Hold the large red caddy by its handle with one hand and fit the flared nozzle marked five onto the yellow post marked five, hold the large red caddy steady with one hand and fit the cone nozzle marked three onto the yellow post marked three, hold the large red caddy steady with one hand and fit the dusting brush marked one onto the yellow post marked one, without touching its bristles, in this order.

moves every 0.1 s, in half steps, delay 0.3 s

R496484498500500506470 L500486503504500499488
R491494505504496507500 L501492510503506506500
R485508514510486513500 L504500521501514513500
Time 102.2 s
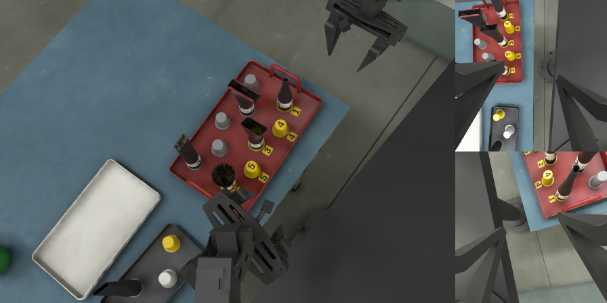C571 R540691357472587460422503563066 L499676278524586545561522424066

R481518521514478520500 L506508536499522523500
R475524523518474525500 L510510546499526528500
R474522525518472527500 L511512550498530532500
R471520525518472527500 L510512551498530532500
R472520526518470527500 L508512553498530532500
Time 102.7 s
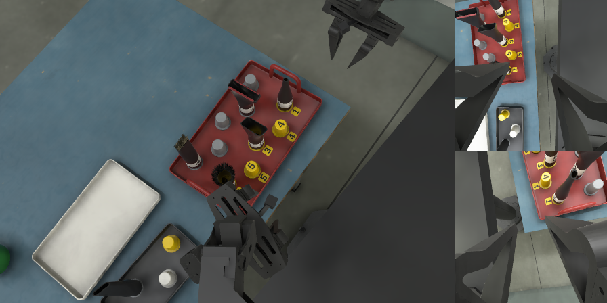C571 R538694358469587462416493553036 L499679281519589540552526419054

R472520526519470529500 L507512551498530532500
R472522526519470529500 L508512553498530532500
R472520526519470529500 L508512553499530534500
R472522526519470529500 L508512553499530534500
R472522529519472529500 L508510553499532534500
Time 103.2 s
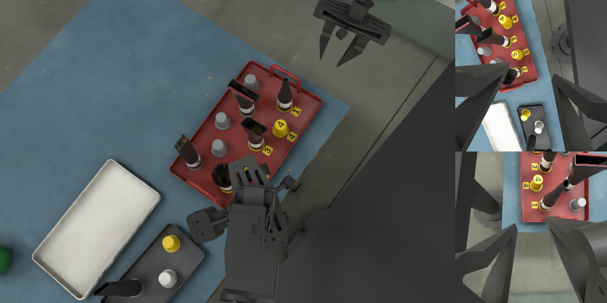C571 R533699363461585465409471530036 L500685290506594533528530409054

R472522529519472529500 L508510553498532532500
R472520526519472529500 L508510553498530532500
R472520526518472527500 L510510554498530532500
R472520526518470527500 L510508554498530532500
R472520529518470527500 L510508554498530532500
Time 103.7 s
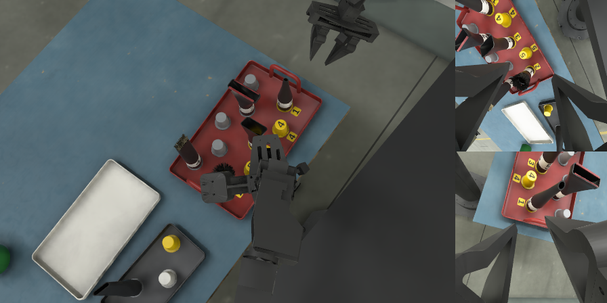C571 R528705367453582467413451504036 L500691299490596528502528404054

R474520527519472529500 L508508555499530531500
R469516529517472530500 L508508555500530533500
R465510530519472532500 L508508555500530533500
R462508530519472532500 L510506554499530534500
R462506533519472532500 L511506556498530532500
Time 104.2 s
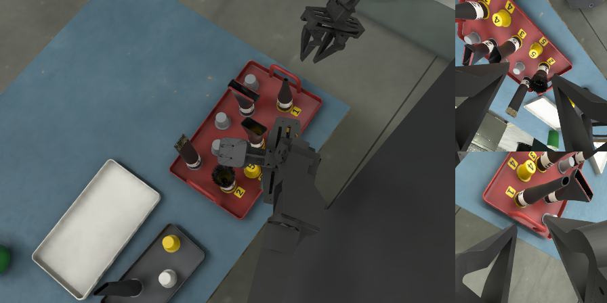C571 R523710371446577466426437476036 L501697308475593526477521405054

R462504530519472532500 L510506554498530532500
R462502527517470530500 L510506554498530532500
R465502524516470529500 L508504553499528531500
R465502524515472527500 L508502550499526528500
R471498522512480524500 L509496538502520523500
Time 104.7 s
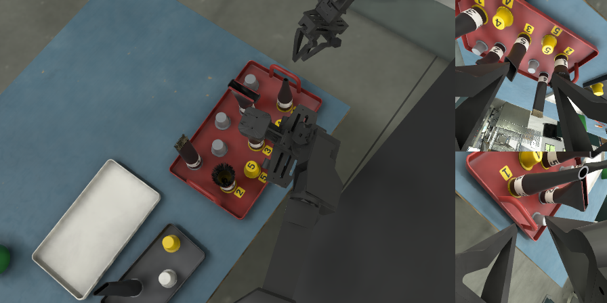C571 R518716375440571462447430452036 L502702317460587528455508411054

R475490518 L508488529
hold
R484480509501500507500
hold
R488480508
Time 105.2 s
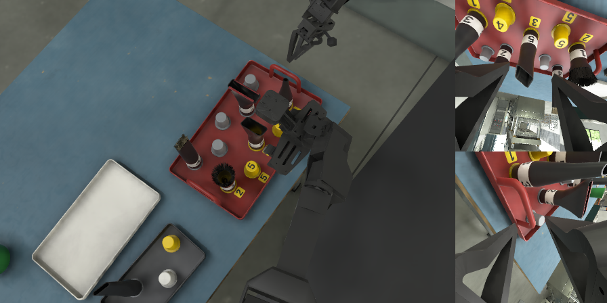C571 R515719377438567458463428441036 L503706323451582531444498417054

R484484504503500506500 L494492514
R476492501 L478516523507502499500
R466502493504500507500 L464540534
R457510486 L448560538507500499500
R455512479503500509500 L445564538
R454512477 L451560535
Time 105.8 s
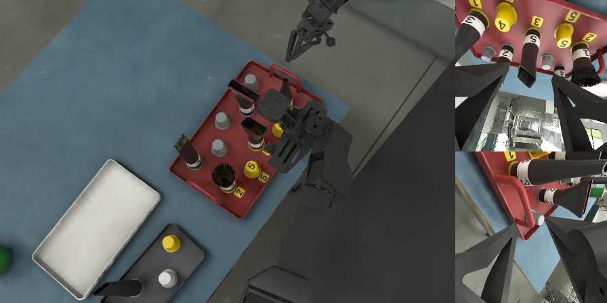C571 R514720378438567459463429441036 L502708325452581533443499418054

R458508482 L461550534
R462504483 L466538537506500500500
R468498486 L474520533508500500500
L484498529
L491484522
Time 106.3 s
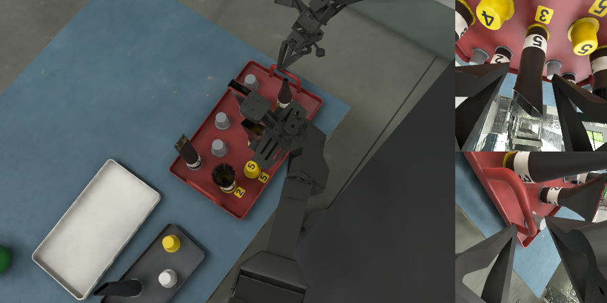C571 R508726374437566459463429441036 L493722331452581533443500418054

hold
R484480498503498506464 L498476516507500499460
L500476514507498499460
L498476513507498499460
L498476513507500499490
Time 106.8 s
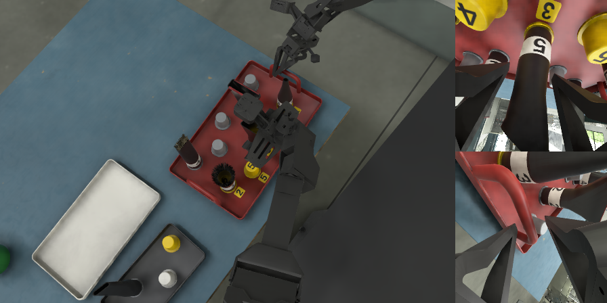C571 R506728373437566459463428441036 L491726333452581534443500418054

L498476513507500499490
L498476513507500499490
hold
hold
hold
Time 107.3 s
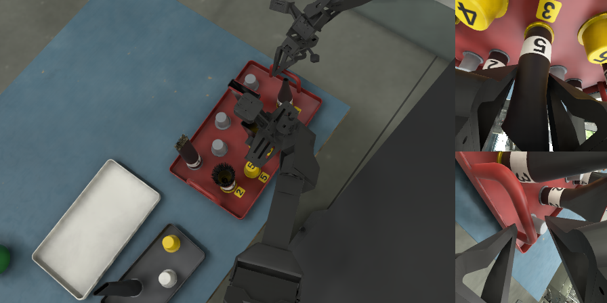C571 R506727373437566460463429440015 L491726333452581534443500418034

R496490496503496503500 L499464517509508497500
R509508495507494499500 L498444524511520500500
R514516495507492496500 L498432527511532500500
L499424528514540500500
R514516492507492496500 L502422526516540499500
L504422524514540498500
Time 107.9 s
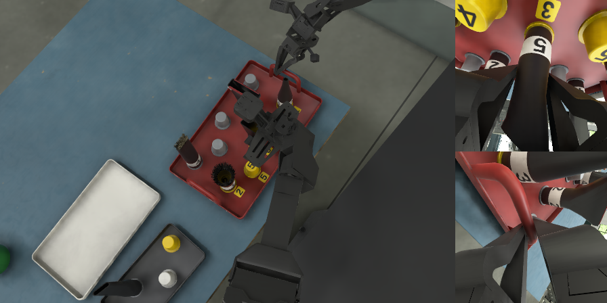C571 R506728374437567460463429440008 L491726334454581537437499423034

L505422520517522498500
L505420517517498498500
L505418514518476499500
L502418514518462499500
R512516492 L497422517517456501500
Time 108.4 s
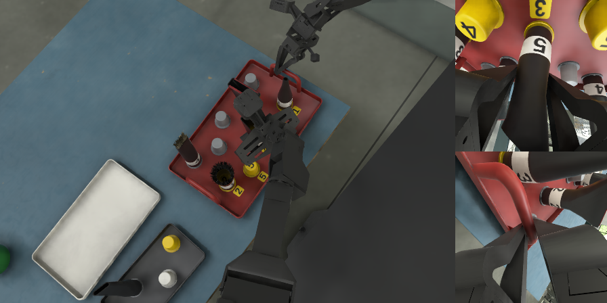C571 R506728374437567460463430439008 L491726334462582544423499436034

L492436518516454499500
L490442518514452498500
L490442518514452498500
L490442518514452498500
L490444515514454498500
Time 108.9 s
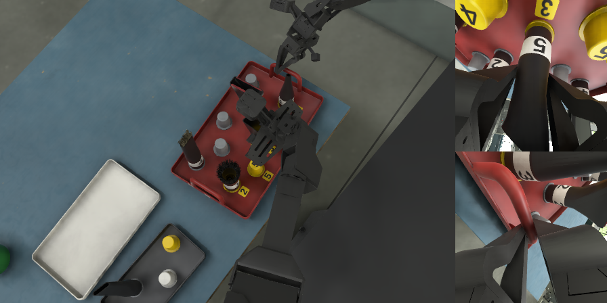C571 R507728374438568461463430438008 L492722333451581533444500417034

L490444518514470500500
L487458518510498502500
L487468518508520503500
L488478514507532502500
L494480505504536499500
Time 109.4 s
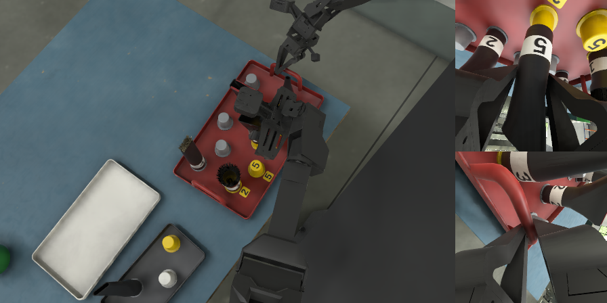C571 R507728374438568461463430438008 L491719333445580522466502406034

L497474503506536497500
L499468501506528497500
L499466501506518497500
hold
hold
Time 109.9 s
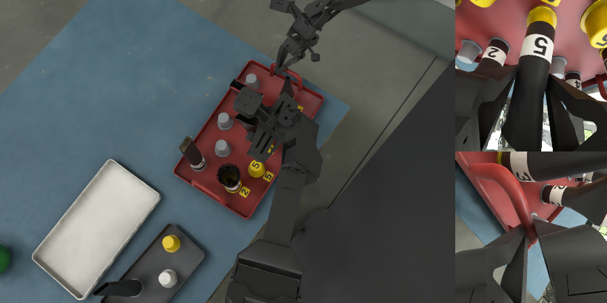C571 R507728374438568461463430438008 L491722334451581533445501416033

L505438506513500505500
L513414507518498510500
L514394500521498516500
L514388489522500518500
L509400475521506513500
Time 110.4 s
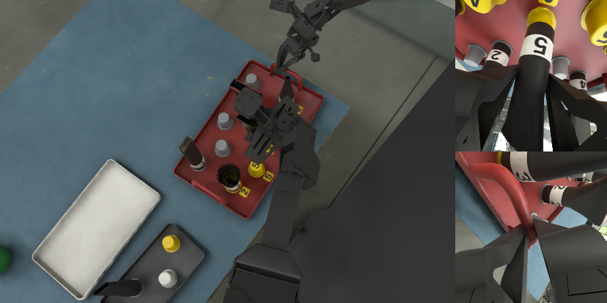C571 R507728374438568461463430438008 L491721334450579535443501418033

L504426458517510509500
L500448448511514503500
L496460443510514502500
L495468442510512499500
L496474446509512497500
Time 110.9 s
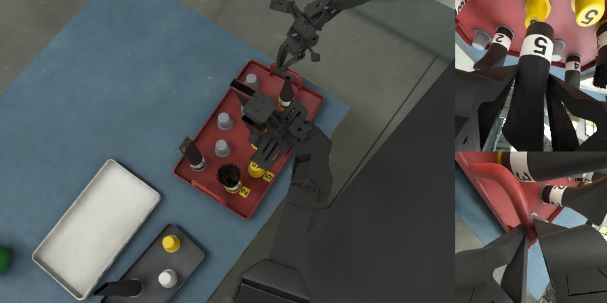C571 R507728374438568461463430438008 L492711328445572542440501420033

L498482460
L501490477507506499500
L503486492
hold
L506472503
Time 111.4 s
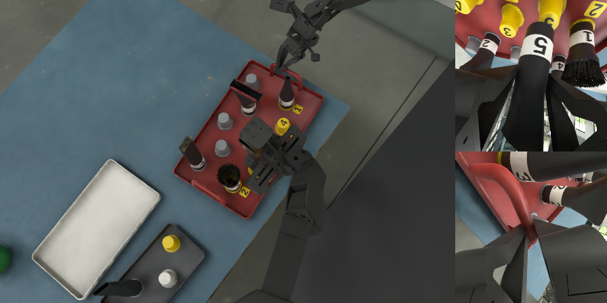C571 R507728374438568461463430438008 L491713318447572545436501424033

hold
L504474504
R510516488502496496500 L503488503506502500500
R512518489500496494500 L503504503503502500500
L503514503
L503522503
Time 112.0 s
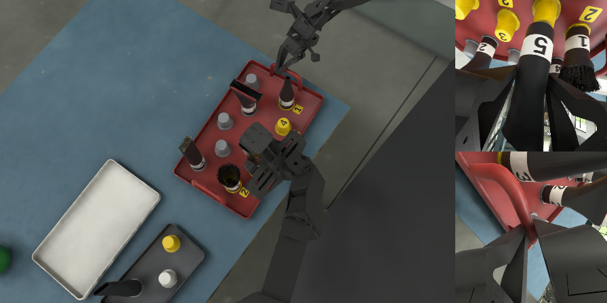C571 R507728374438568461463430438008 L491715317447572546435501424033

L503528503
L503532500
L504540496501500499500
L506546492499498496500
L506548486496492496500
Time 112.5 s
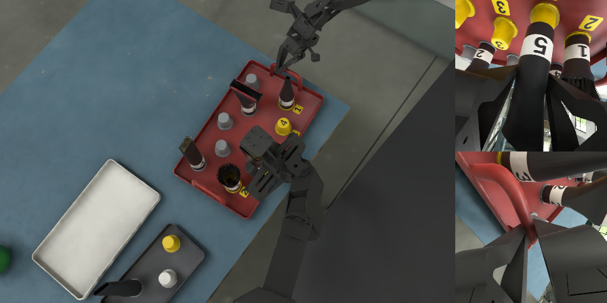C571 R507728374438568461463430438008 L491720317448572546435501424033

L506550480493484496500
L506548478493476496500
L508550476490470495500
L508550476490470495500
L509546475490472495500
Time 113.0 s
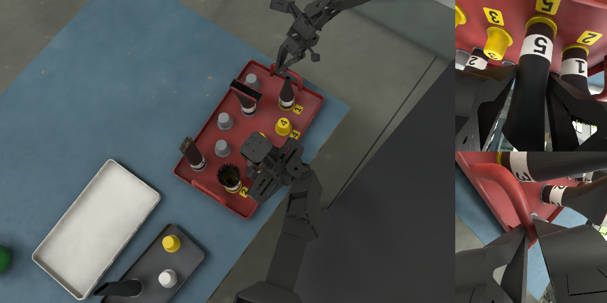C571 R507728374438568461463430438008 L491725317446572544440503420033

L505532482493480496500
L502516490496488498500
L501490501501494499500
L501466513507498499500
L501460516
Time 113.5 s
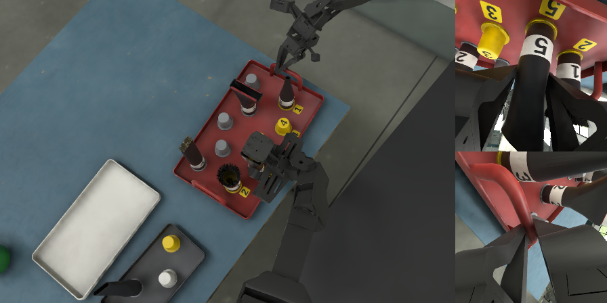C571 R507728374438568461463430438008 L491726316440571537450502414033

hold
R512518489
hold
L499460517511500500517
hold
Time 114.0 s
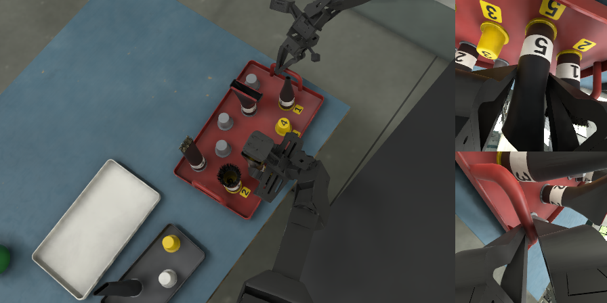C571 R507728374438568460463430439008 L491726316440572536450502413033

hold
hold
L505464511509498497500
L524460494507498496500
L547454477506500495500
L579432473506504495500
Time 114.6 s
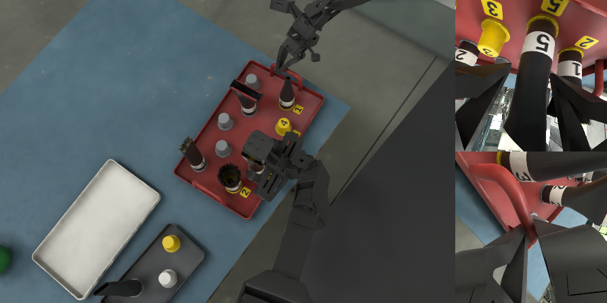C571 R507728374438568460463430438008 L491725317439571536450502413050

L600416480507512496500
L604420514506524497500
L596428558506536497500
L576434596506544495500
L554450616504546496500
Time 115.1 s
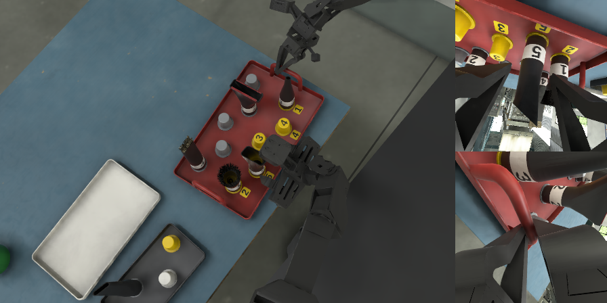C571 R507728374438568460463430438008 L503720312441572537447500415050

L543458630503546497500
L534464635504544499500
L524476634506540497500
L516492625507534496500
L502510610507524496500
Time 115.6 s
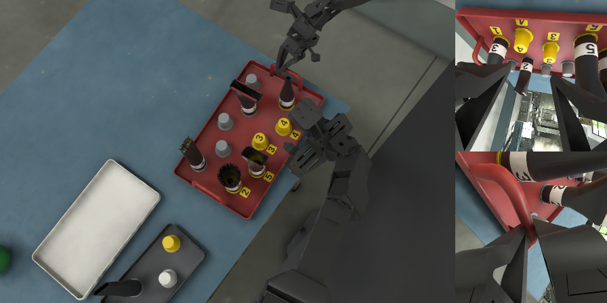C571 R507728374438568460463430438008 L516713335458573554420499439050

L487524594
L478532579
L472534567507502499500
L470532559
L472526551506500500500
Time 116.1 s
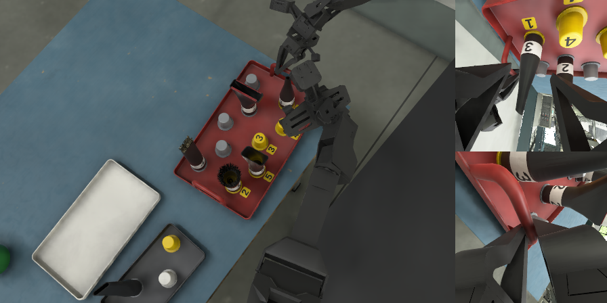C571 R507728374438568460463430438008 L516720351466573559413499450050

L478508538
L488490525
hold
hold
L502468511506500497460
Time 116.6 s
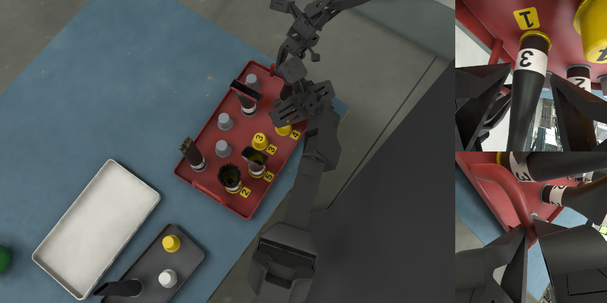C571 R507728374438568460463430438008 L511730359465574558413499450050

L501468510506500497460
L501470510506500497460
L495470510507500499490
R512520492 L497466511507502499490
R516528491504494493500 L501444518510516499490
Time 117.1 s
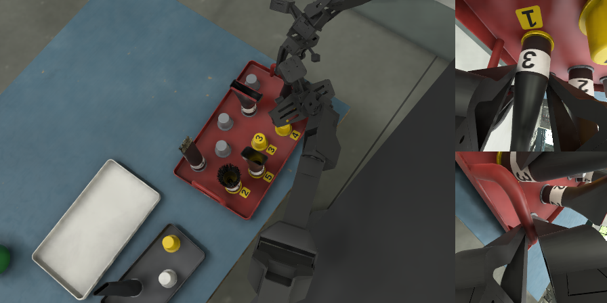C571 R507728374438568460463430439008 L511730359466574559413499451035

R522538491507492490500 L503420527513530499500
R522540491 L506408530516542499500
L508400529517548498500
R523540489506492492500 L508398529517548498500
L508398526519544496500
L508398523520520495500
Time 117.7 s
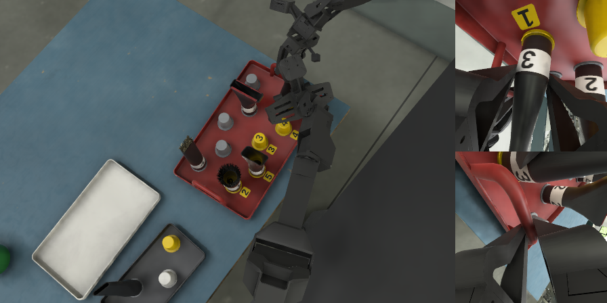C571 R507728374438568461463431438008 L512731360476575562405497468035

L508396520520494495500
L507396519521472496500
L504394519521462496500
L504398521521460499500
L502404523521460499500
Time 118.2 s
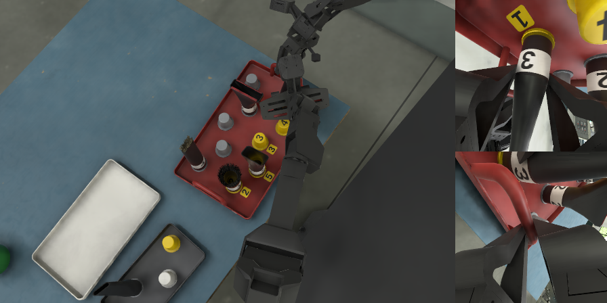C571 R507728374438568461464431437008 L512730360483575564403498477035

L501428518517460498500
L502448511511460498500
L501458501509462497500
L502464496509472497500
L503464497509484497500
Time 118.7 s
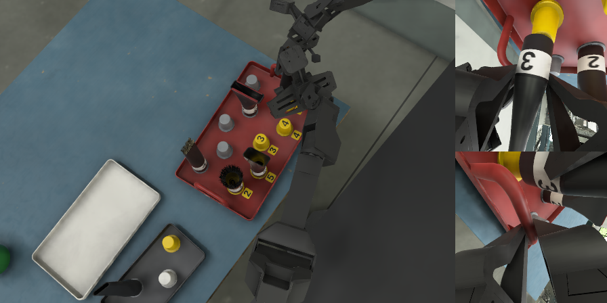C571 R507728374438568461464431437008 L512721362465571561413501450035

hold
hold
hold
L506440503513502507500
L504418499515504516500
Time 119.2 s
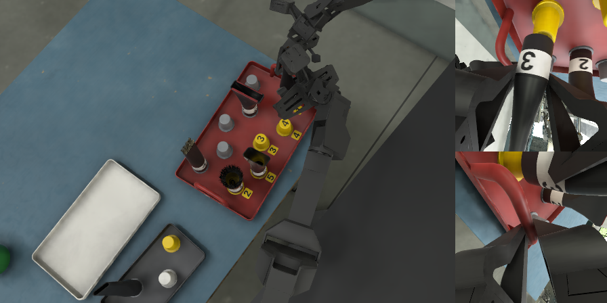C571 R507728374438568461464431437008 L511721360458571556420501440035

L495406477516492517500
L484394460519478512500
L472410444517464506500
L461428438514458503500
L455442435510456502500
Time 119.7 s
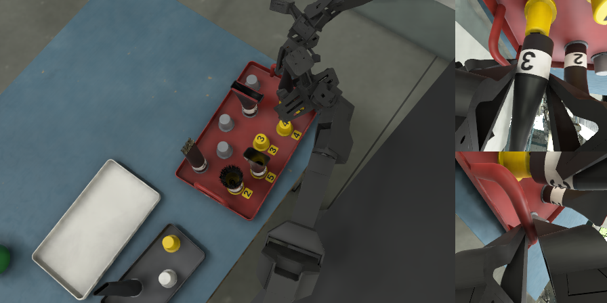C571 R507728374438568461464432437008 L510718357450566556423496436035

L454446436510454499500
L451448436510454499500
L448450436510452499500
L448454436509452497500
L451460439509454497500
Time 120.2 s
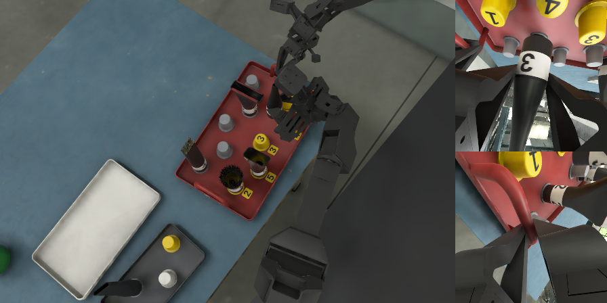C571 R507728374438568461464432437008 L501716344434564539446496416035

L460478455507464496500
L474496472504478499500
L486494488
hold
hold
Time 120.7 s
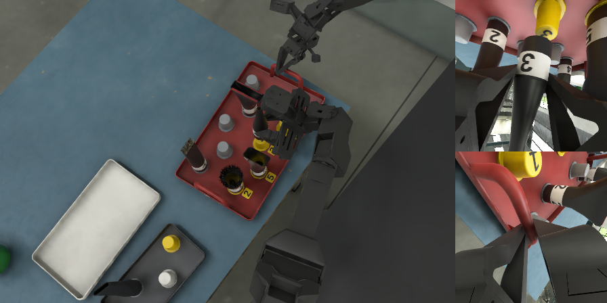C571 R507728374438568461464432437008 L494718333426564520471496404035

hold
R514528492499498493500 L504470504514498495500
R509518492495500494500 L511466506520498492500
R509516492 L513472505
R509514492496500496500 L511474506514500495500
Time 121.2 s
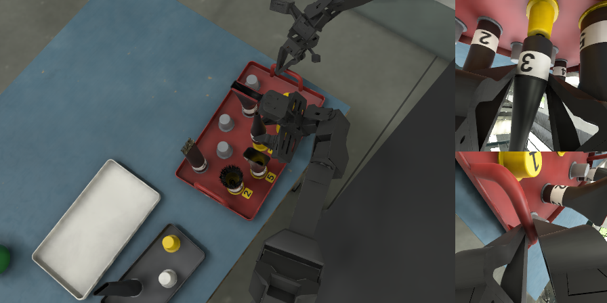C571 R507728374438568461464431437008 L493720332425563519472496404035

L508480506
L507486507
L504496507
L503510506
L507532502503500497500
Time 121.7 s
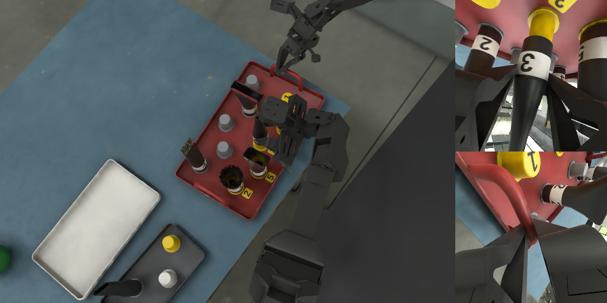C571 R507728374438568460463430438007 L494722332427564522473502404035

L511550498500500494500
L512552492499494493500
L512550489497488491500
L510546488496482493500
L510548485495478491500
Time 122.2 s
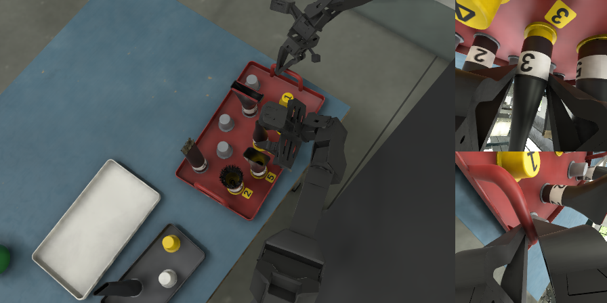C571 R507728374438568460463430438007 L494728332427565521475502403035

L510550485493478490500
L512544486493482493500
L506528492496486496500
L500506500499492499500
L497476508506496500500
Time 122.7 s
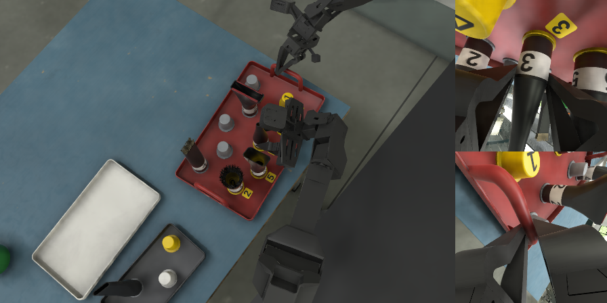C571 R507728374438568460463430439007 L494730331425565513485503401035

L498448516511498500500
L497442517
hold
L497442517514500500500
hold
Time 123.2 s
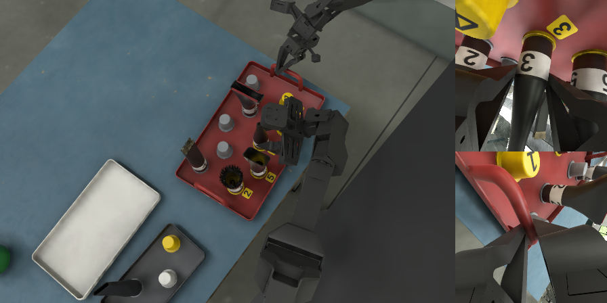C571 R507728374438567460463430439007 L494730331424565511488503401035

hold
L497446517514500500512
hold
hold
hold
L504450513
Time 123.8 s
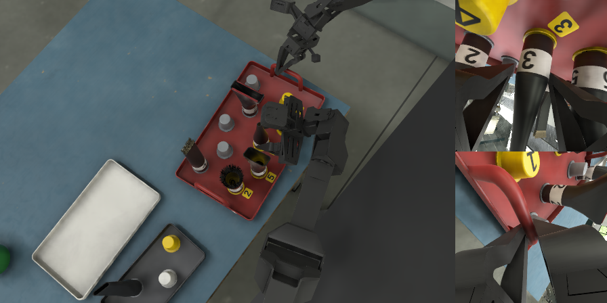C571 R507728374438567460463430439007 L494729331424564511488503401047

L525454506510500496500
L551454499507502496500
L574442485507504496500
L586432471506512497500
L565426455508524500500
L531420443513534502500
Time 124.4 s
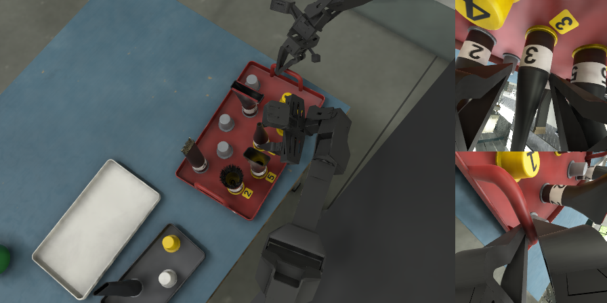C571 R507728374438567460463430439007 L498727331424564511488503401047

L496424432514542503500
L476436421511546503500
L469444414510548505500
L472448409510548505500
L474450409508548506500
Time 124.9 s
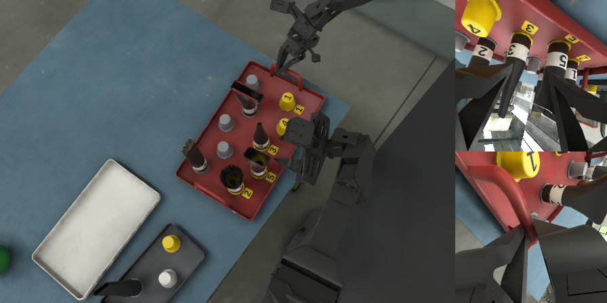C571 R507728374438567460463430439007 L504720318427562528467504406047

L476454410507548504500
L466466423507546504500
L455480441507540504500
L450504473504530504500
L449522501500516503500
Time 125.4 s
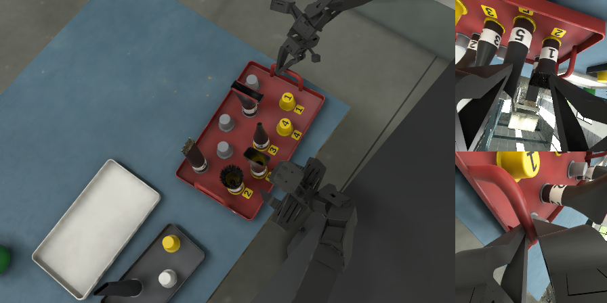C571 R507728374438567460463430439007 L498715300437558551439504421047

L461520514
hold
hold
hold
L494500517506500500500
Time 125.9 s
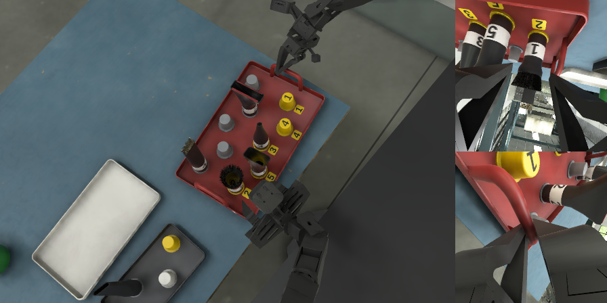C571 R507728374438567460463430439007 L490719298442558558430502429047

L486506529
L475516540
L466520548
L462522550
L462524550
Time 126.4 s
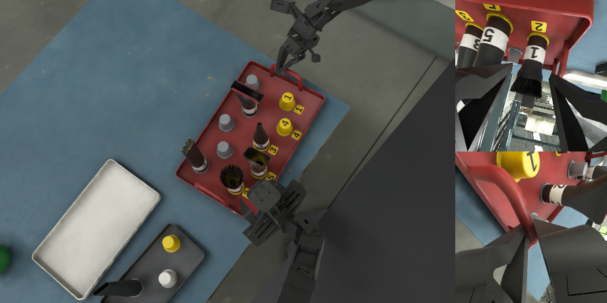C571 R507728374438567460463430439007 L488722300442557559430502429047

L465522547
L469520546
L479508536
L488498528
hold
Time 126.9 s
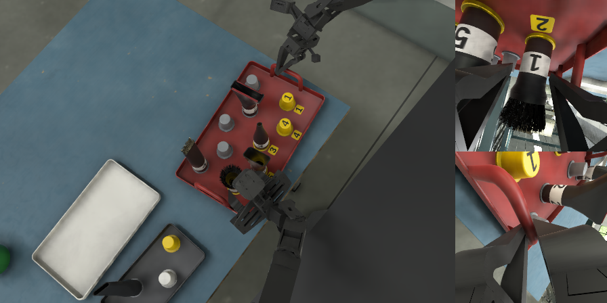C571 R507728374438567460463430439007 L481729307442557558430502429047

hold
L497490506504500502500
L494492497503500503500
hold
L495494494
hold
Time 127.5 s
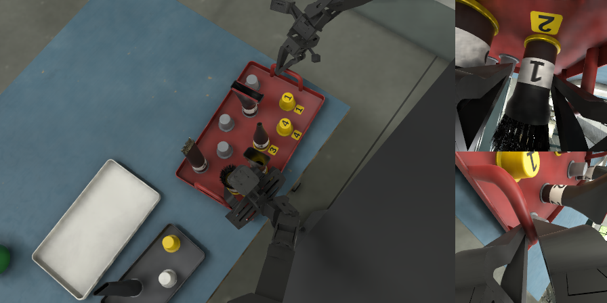C571 R507728374438567460463430439007 L479731309442557559429502429047

hold
L499490501504500502460
L499490501504500502460
L499490501501500501465
hold
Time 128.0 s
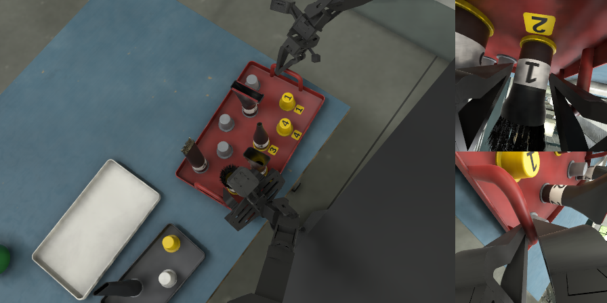C571 R507728374438567460463430439007 L479732308442557558429501429047

L498488504503502500500
R507514493 L502474514506512500500
R507512493503496497500 L505458523510524499500
L506452527510534499500
L509448527510536499500
L513446523511518500500
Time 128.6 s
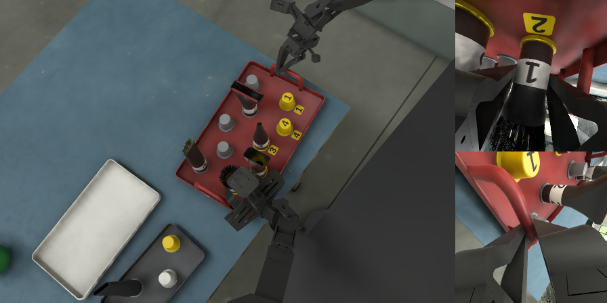C571 R507728374438567460463430439007 L479732308444556561427501432035

L516446517511496500500
L517446515513478502500
L512448516513466499500
L505454517513458499500
L504464519511460498500
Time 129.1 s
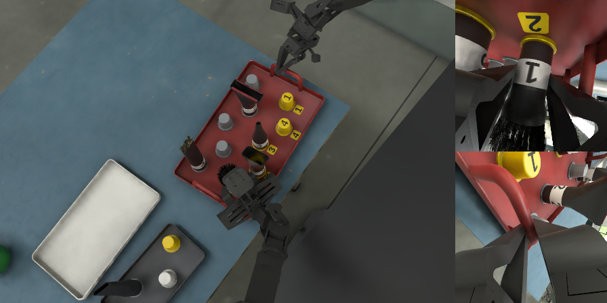C571 R507728374438568460463430439007 L479730308448557564422500437035

L504466521511482498500
L504468524511508498500
L505468528513530499500
L508466526511542500500
L515458522511546500500
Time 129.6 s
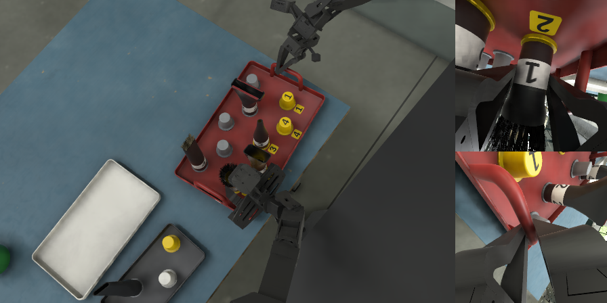C571 R507728374438568461463430439007 L478729308437556553436501423035

L518454519510544502500
L518454516510522502500
L517454515510498502500
L514454512510478502500
L511454512511466500500
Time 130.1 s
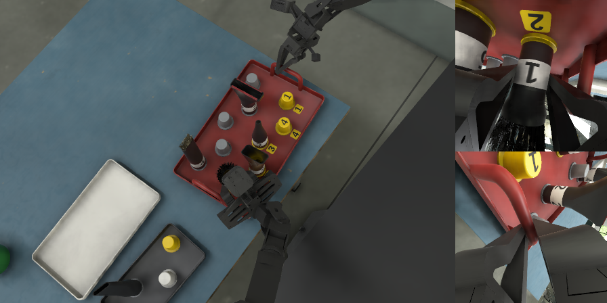C571 R507728374438568461463430438007 L478730309451557566420501440035

L502460514511458498500
L501466516510460496500
L501468518510482496500
L502468523511508498500
L504468524511528500500
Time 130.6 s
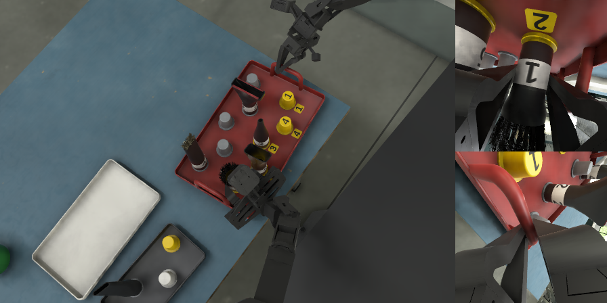C571 R507728375438568461463430438007 L479728308439556555434501425035

L506466524511540500500
L512458522510546502500
L512454519510542502500
L512452516510522502500
L512452513510496502500
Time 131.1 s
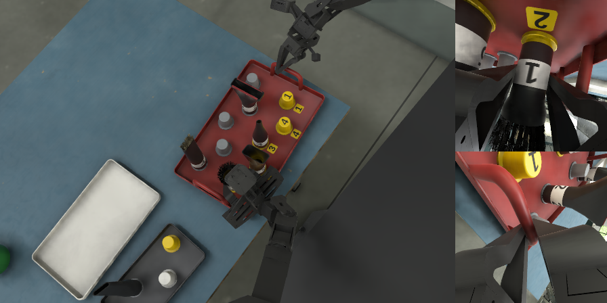C571 R507728374438568461463430438007 L478730309446556562425501434035

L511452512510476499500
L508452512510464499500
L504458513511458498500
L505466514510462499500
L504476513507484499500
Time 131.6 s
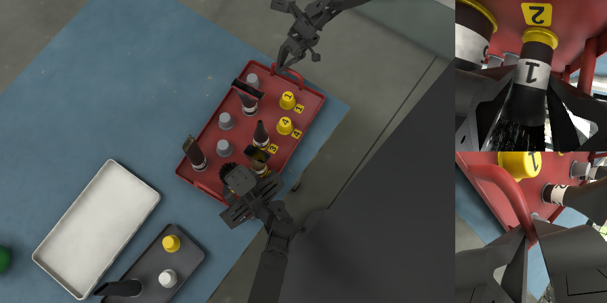C571 R507728374438568461463431438007 L479727308445556562426501433035

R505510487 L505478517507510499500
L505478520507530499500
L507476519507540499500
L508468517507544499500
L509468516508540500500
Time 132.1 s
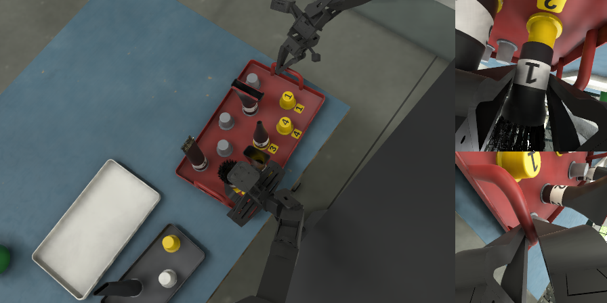C571 R507728374438568461463431438007 L478727309439555557432502427035

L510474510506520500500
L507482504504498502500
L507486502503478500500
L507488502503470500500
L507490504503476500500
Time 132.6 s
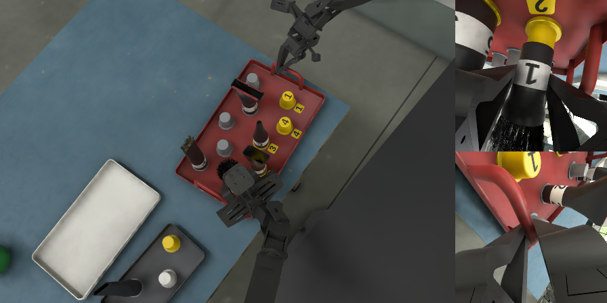C571 R507728374438568461463431438007 L479727309451556567420501440035

hold
hold
L503464506506500500500
L501436504507504502500
L507410499
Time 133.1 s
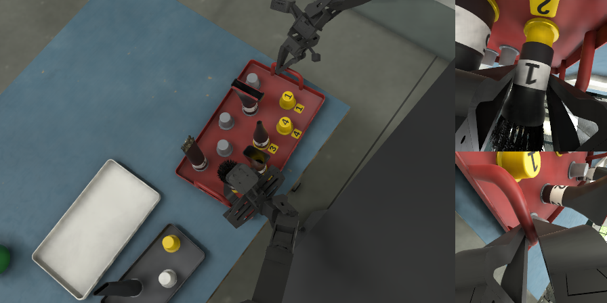C571 R507728374438568461463431438007 L479727309442556559429501430035

L517398486510504502500
L542418463510500502500
L570444440508500500500
L591466428507502499500
L603478431506504497500
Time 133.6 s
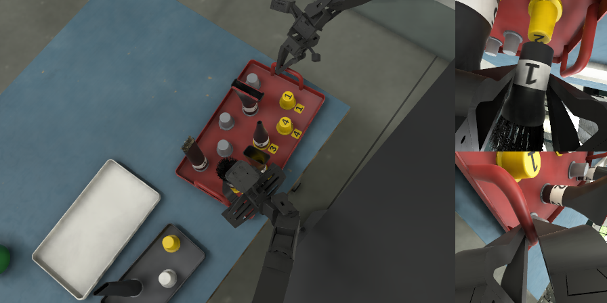C571 R507728374438568461463431438007 L480717306442554561428501430035

L604482473506510497500
L604484526504518499500
L591484579504522499500
L580486617504526499500
L571486631506526497500
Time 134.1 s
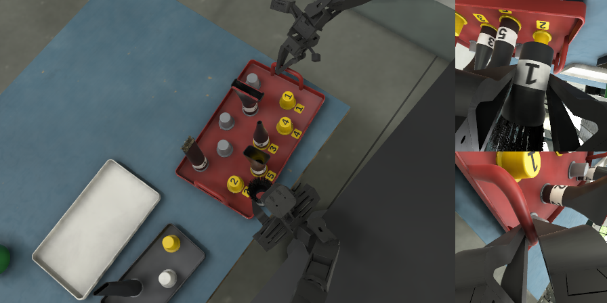C571 R507728374438568461463431438007 L499715297445554564425501434035

L565484636506524497500
L561480638506522497500
L558476638506522497500
L544474640506520497500
L524474642506516497500
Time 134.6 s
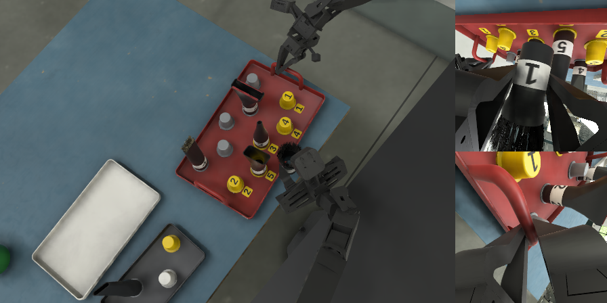C571 R507728374438568461463431438007 L513716319456554572415500448035

L497474643
L476474641
L463474633
L458476622
L469484592
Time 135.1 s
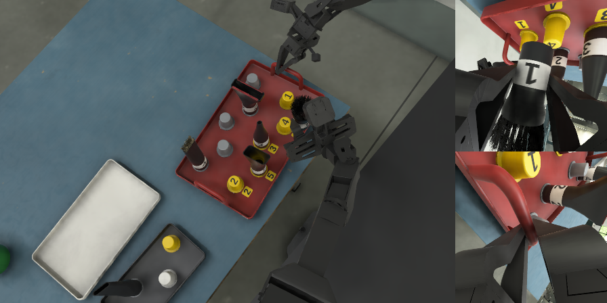C571 R507728374438568461463431438007 L518717345464555576409499458035

L484490562
L498488535
hold
hold
hold
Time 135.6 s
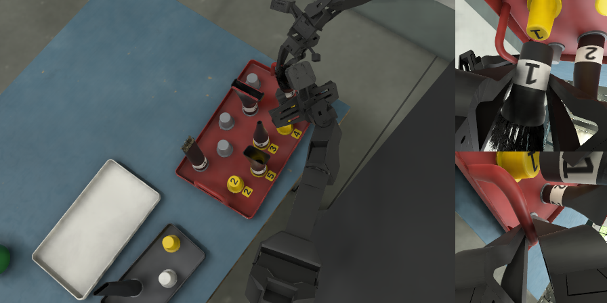C571 R507728374438568461463431438007 L511720361464555575410500456035

R506512486 L510462507510502499500
R506512486499498496500 L514464503
L514478500508504500500
R508514485 L514496498506504500500
L513502499
L508504503
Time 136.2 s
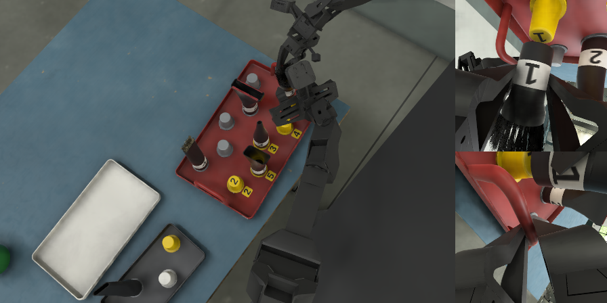C571 R507728374438568461463431438007 L512720361464554576410501456035

L504508507501502499500
L500512508500500497500
L497530503496498496500
L497546497495498494500
L499550493495502494500
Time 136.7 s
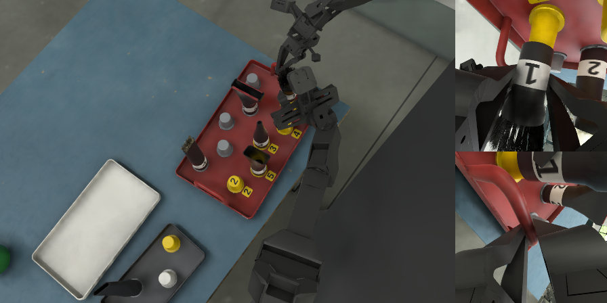C571 R507728374438568461463430439007 L513726360464555576410500457035

L499556490495504494500
L499552490494512497500
L499552487492518500500
L499554484490520501500
L499552484490518501500
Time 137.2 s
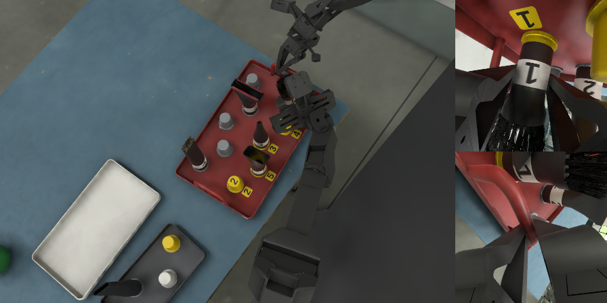C571 R507728374438568461463430439007 L512731361467556576409502458035

L499532490493512501500
L500508497497506500500
L503472506503504500500
L507440513507504499500
L508432514510504499500
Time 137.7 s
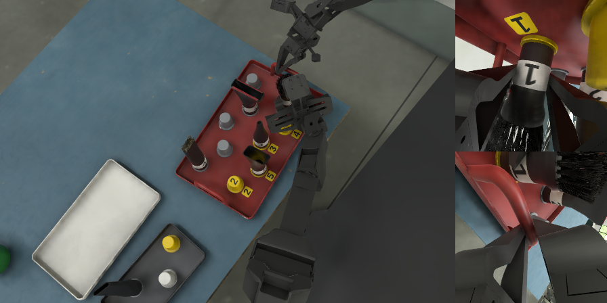C571 R507728374438568461463430439007 L513732361475556579405502469035

hold
hold
R507514487499496496529 L507430516511502498513
hold
R505506487
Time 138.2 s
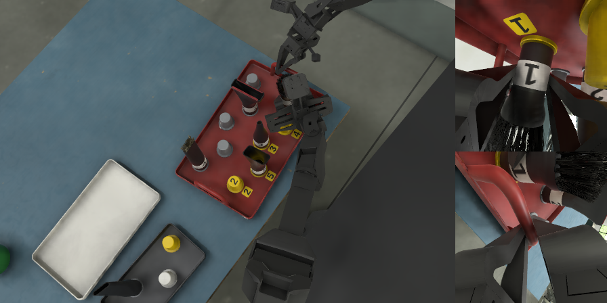C571 R507728374438568461463430439007 L513732361475557579405501470035

L507430516
R499486493 L508430512
R503458503503500506500 L513428493511500498500
R508428514503502509500 L519424468509500497500
R519402523502502511500 L527414444
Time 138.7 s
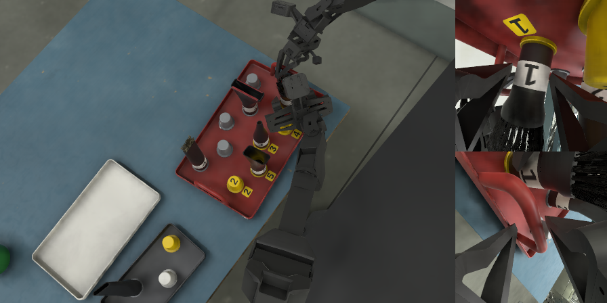C571 R508731373440569460462431438036 L513732361476557579405500470048

R530390535502504511500 L536400430
R541396541 L538380423509502497500
R545402540 L535366423
R543410534 L528366430
R536422529 L520378443
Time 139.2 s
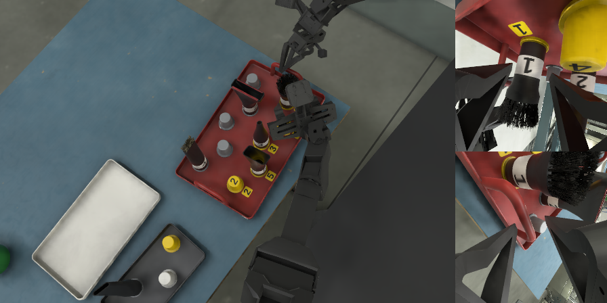C571 R512722376439568460463431438036 L515726352475557578405500469048

R523440519 L512404464507500499500
L506430480
hold
hold
R500474506
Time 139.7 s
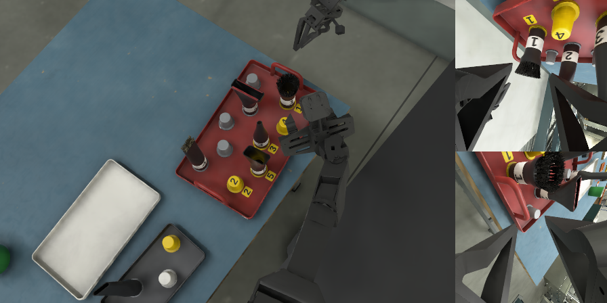C571 R519711381438568461463431439036 L520711340475556579405501470048

hold
hold
hold
hold
hold
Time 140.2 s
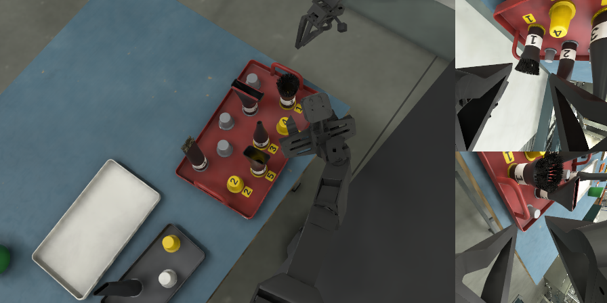C571 R520711381439568460463431438036 L519711339475557578405500469048

hold
hold
hold
hold
hold
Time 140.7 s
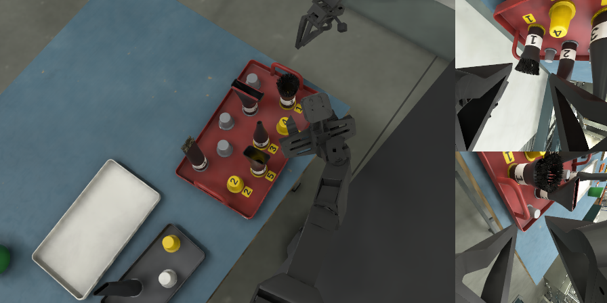C571 R520711381439568460463431438036 L519711339475557578405500469048

done
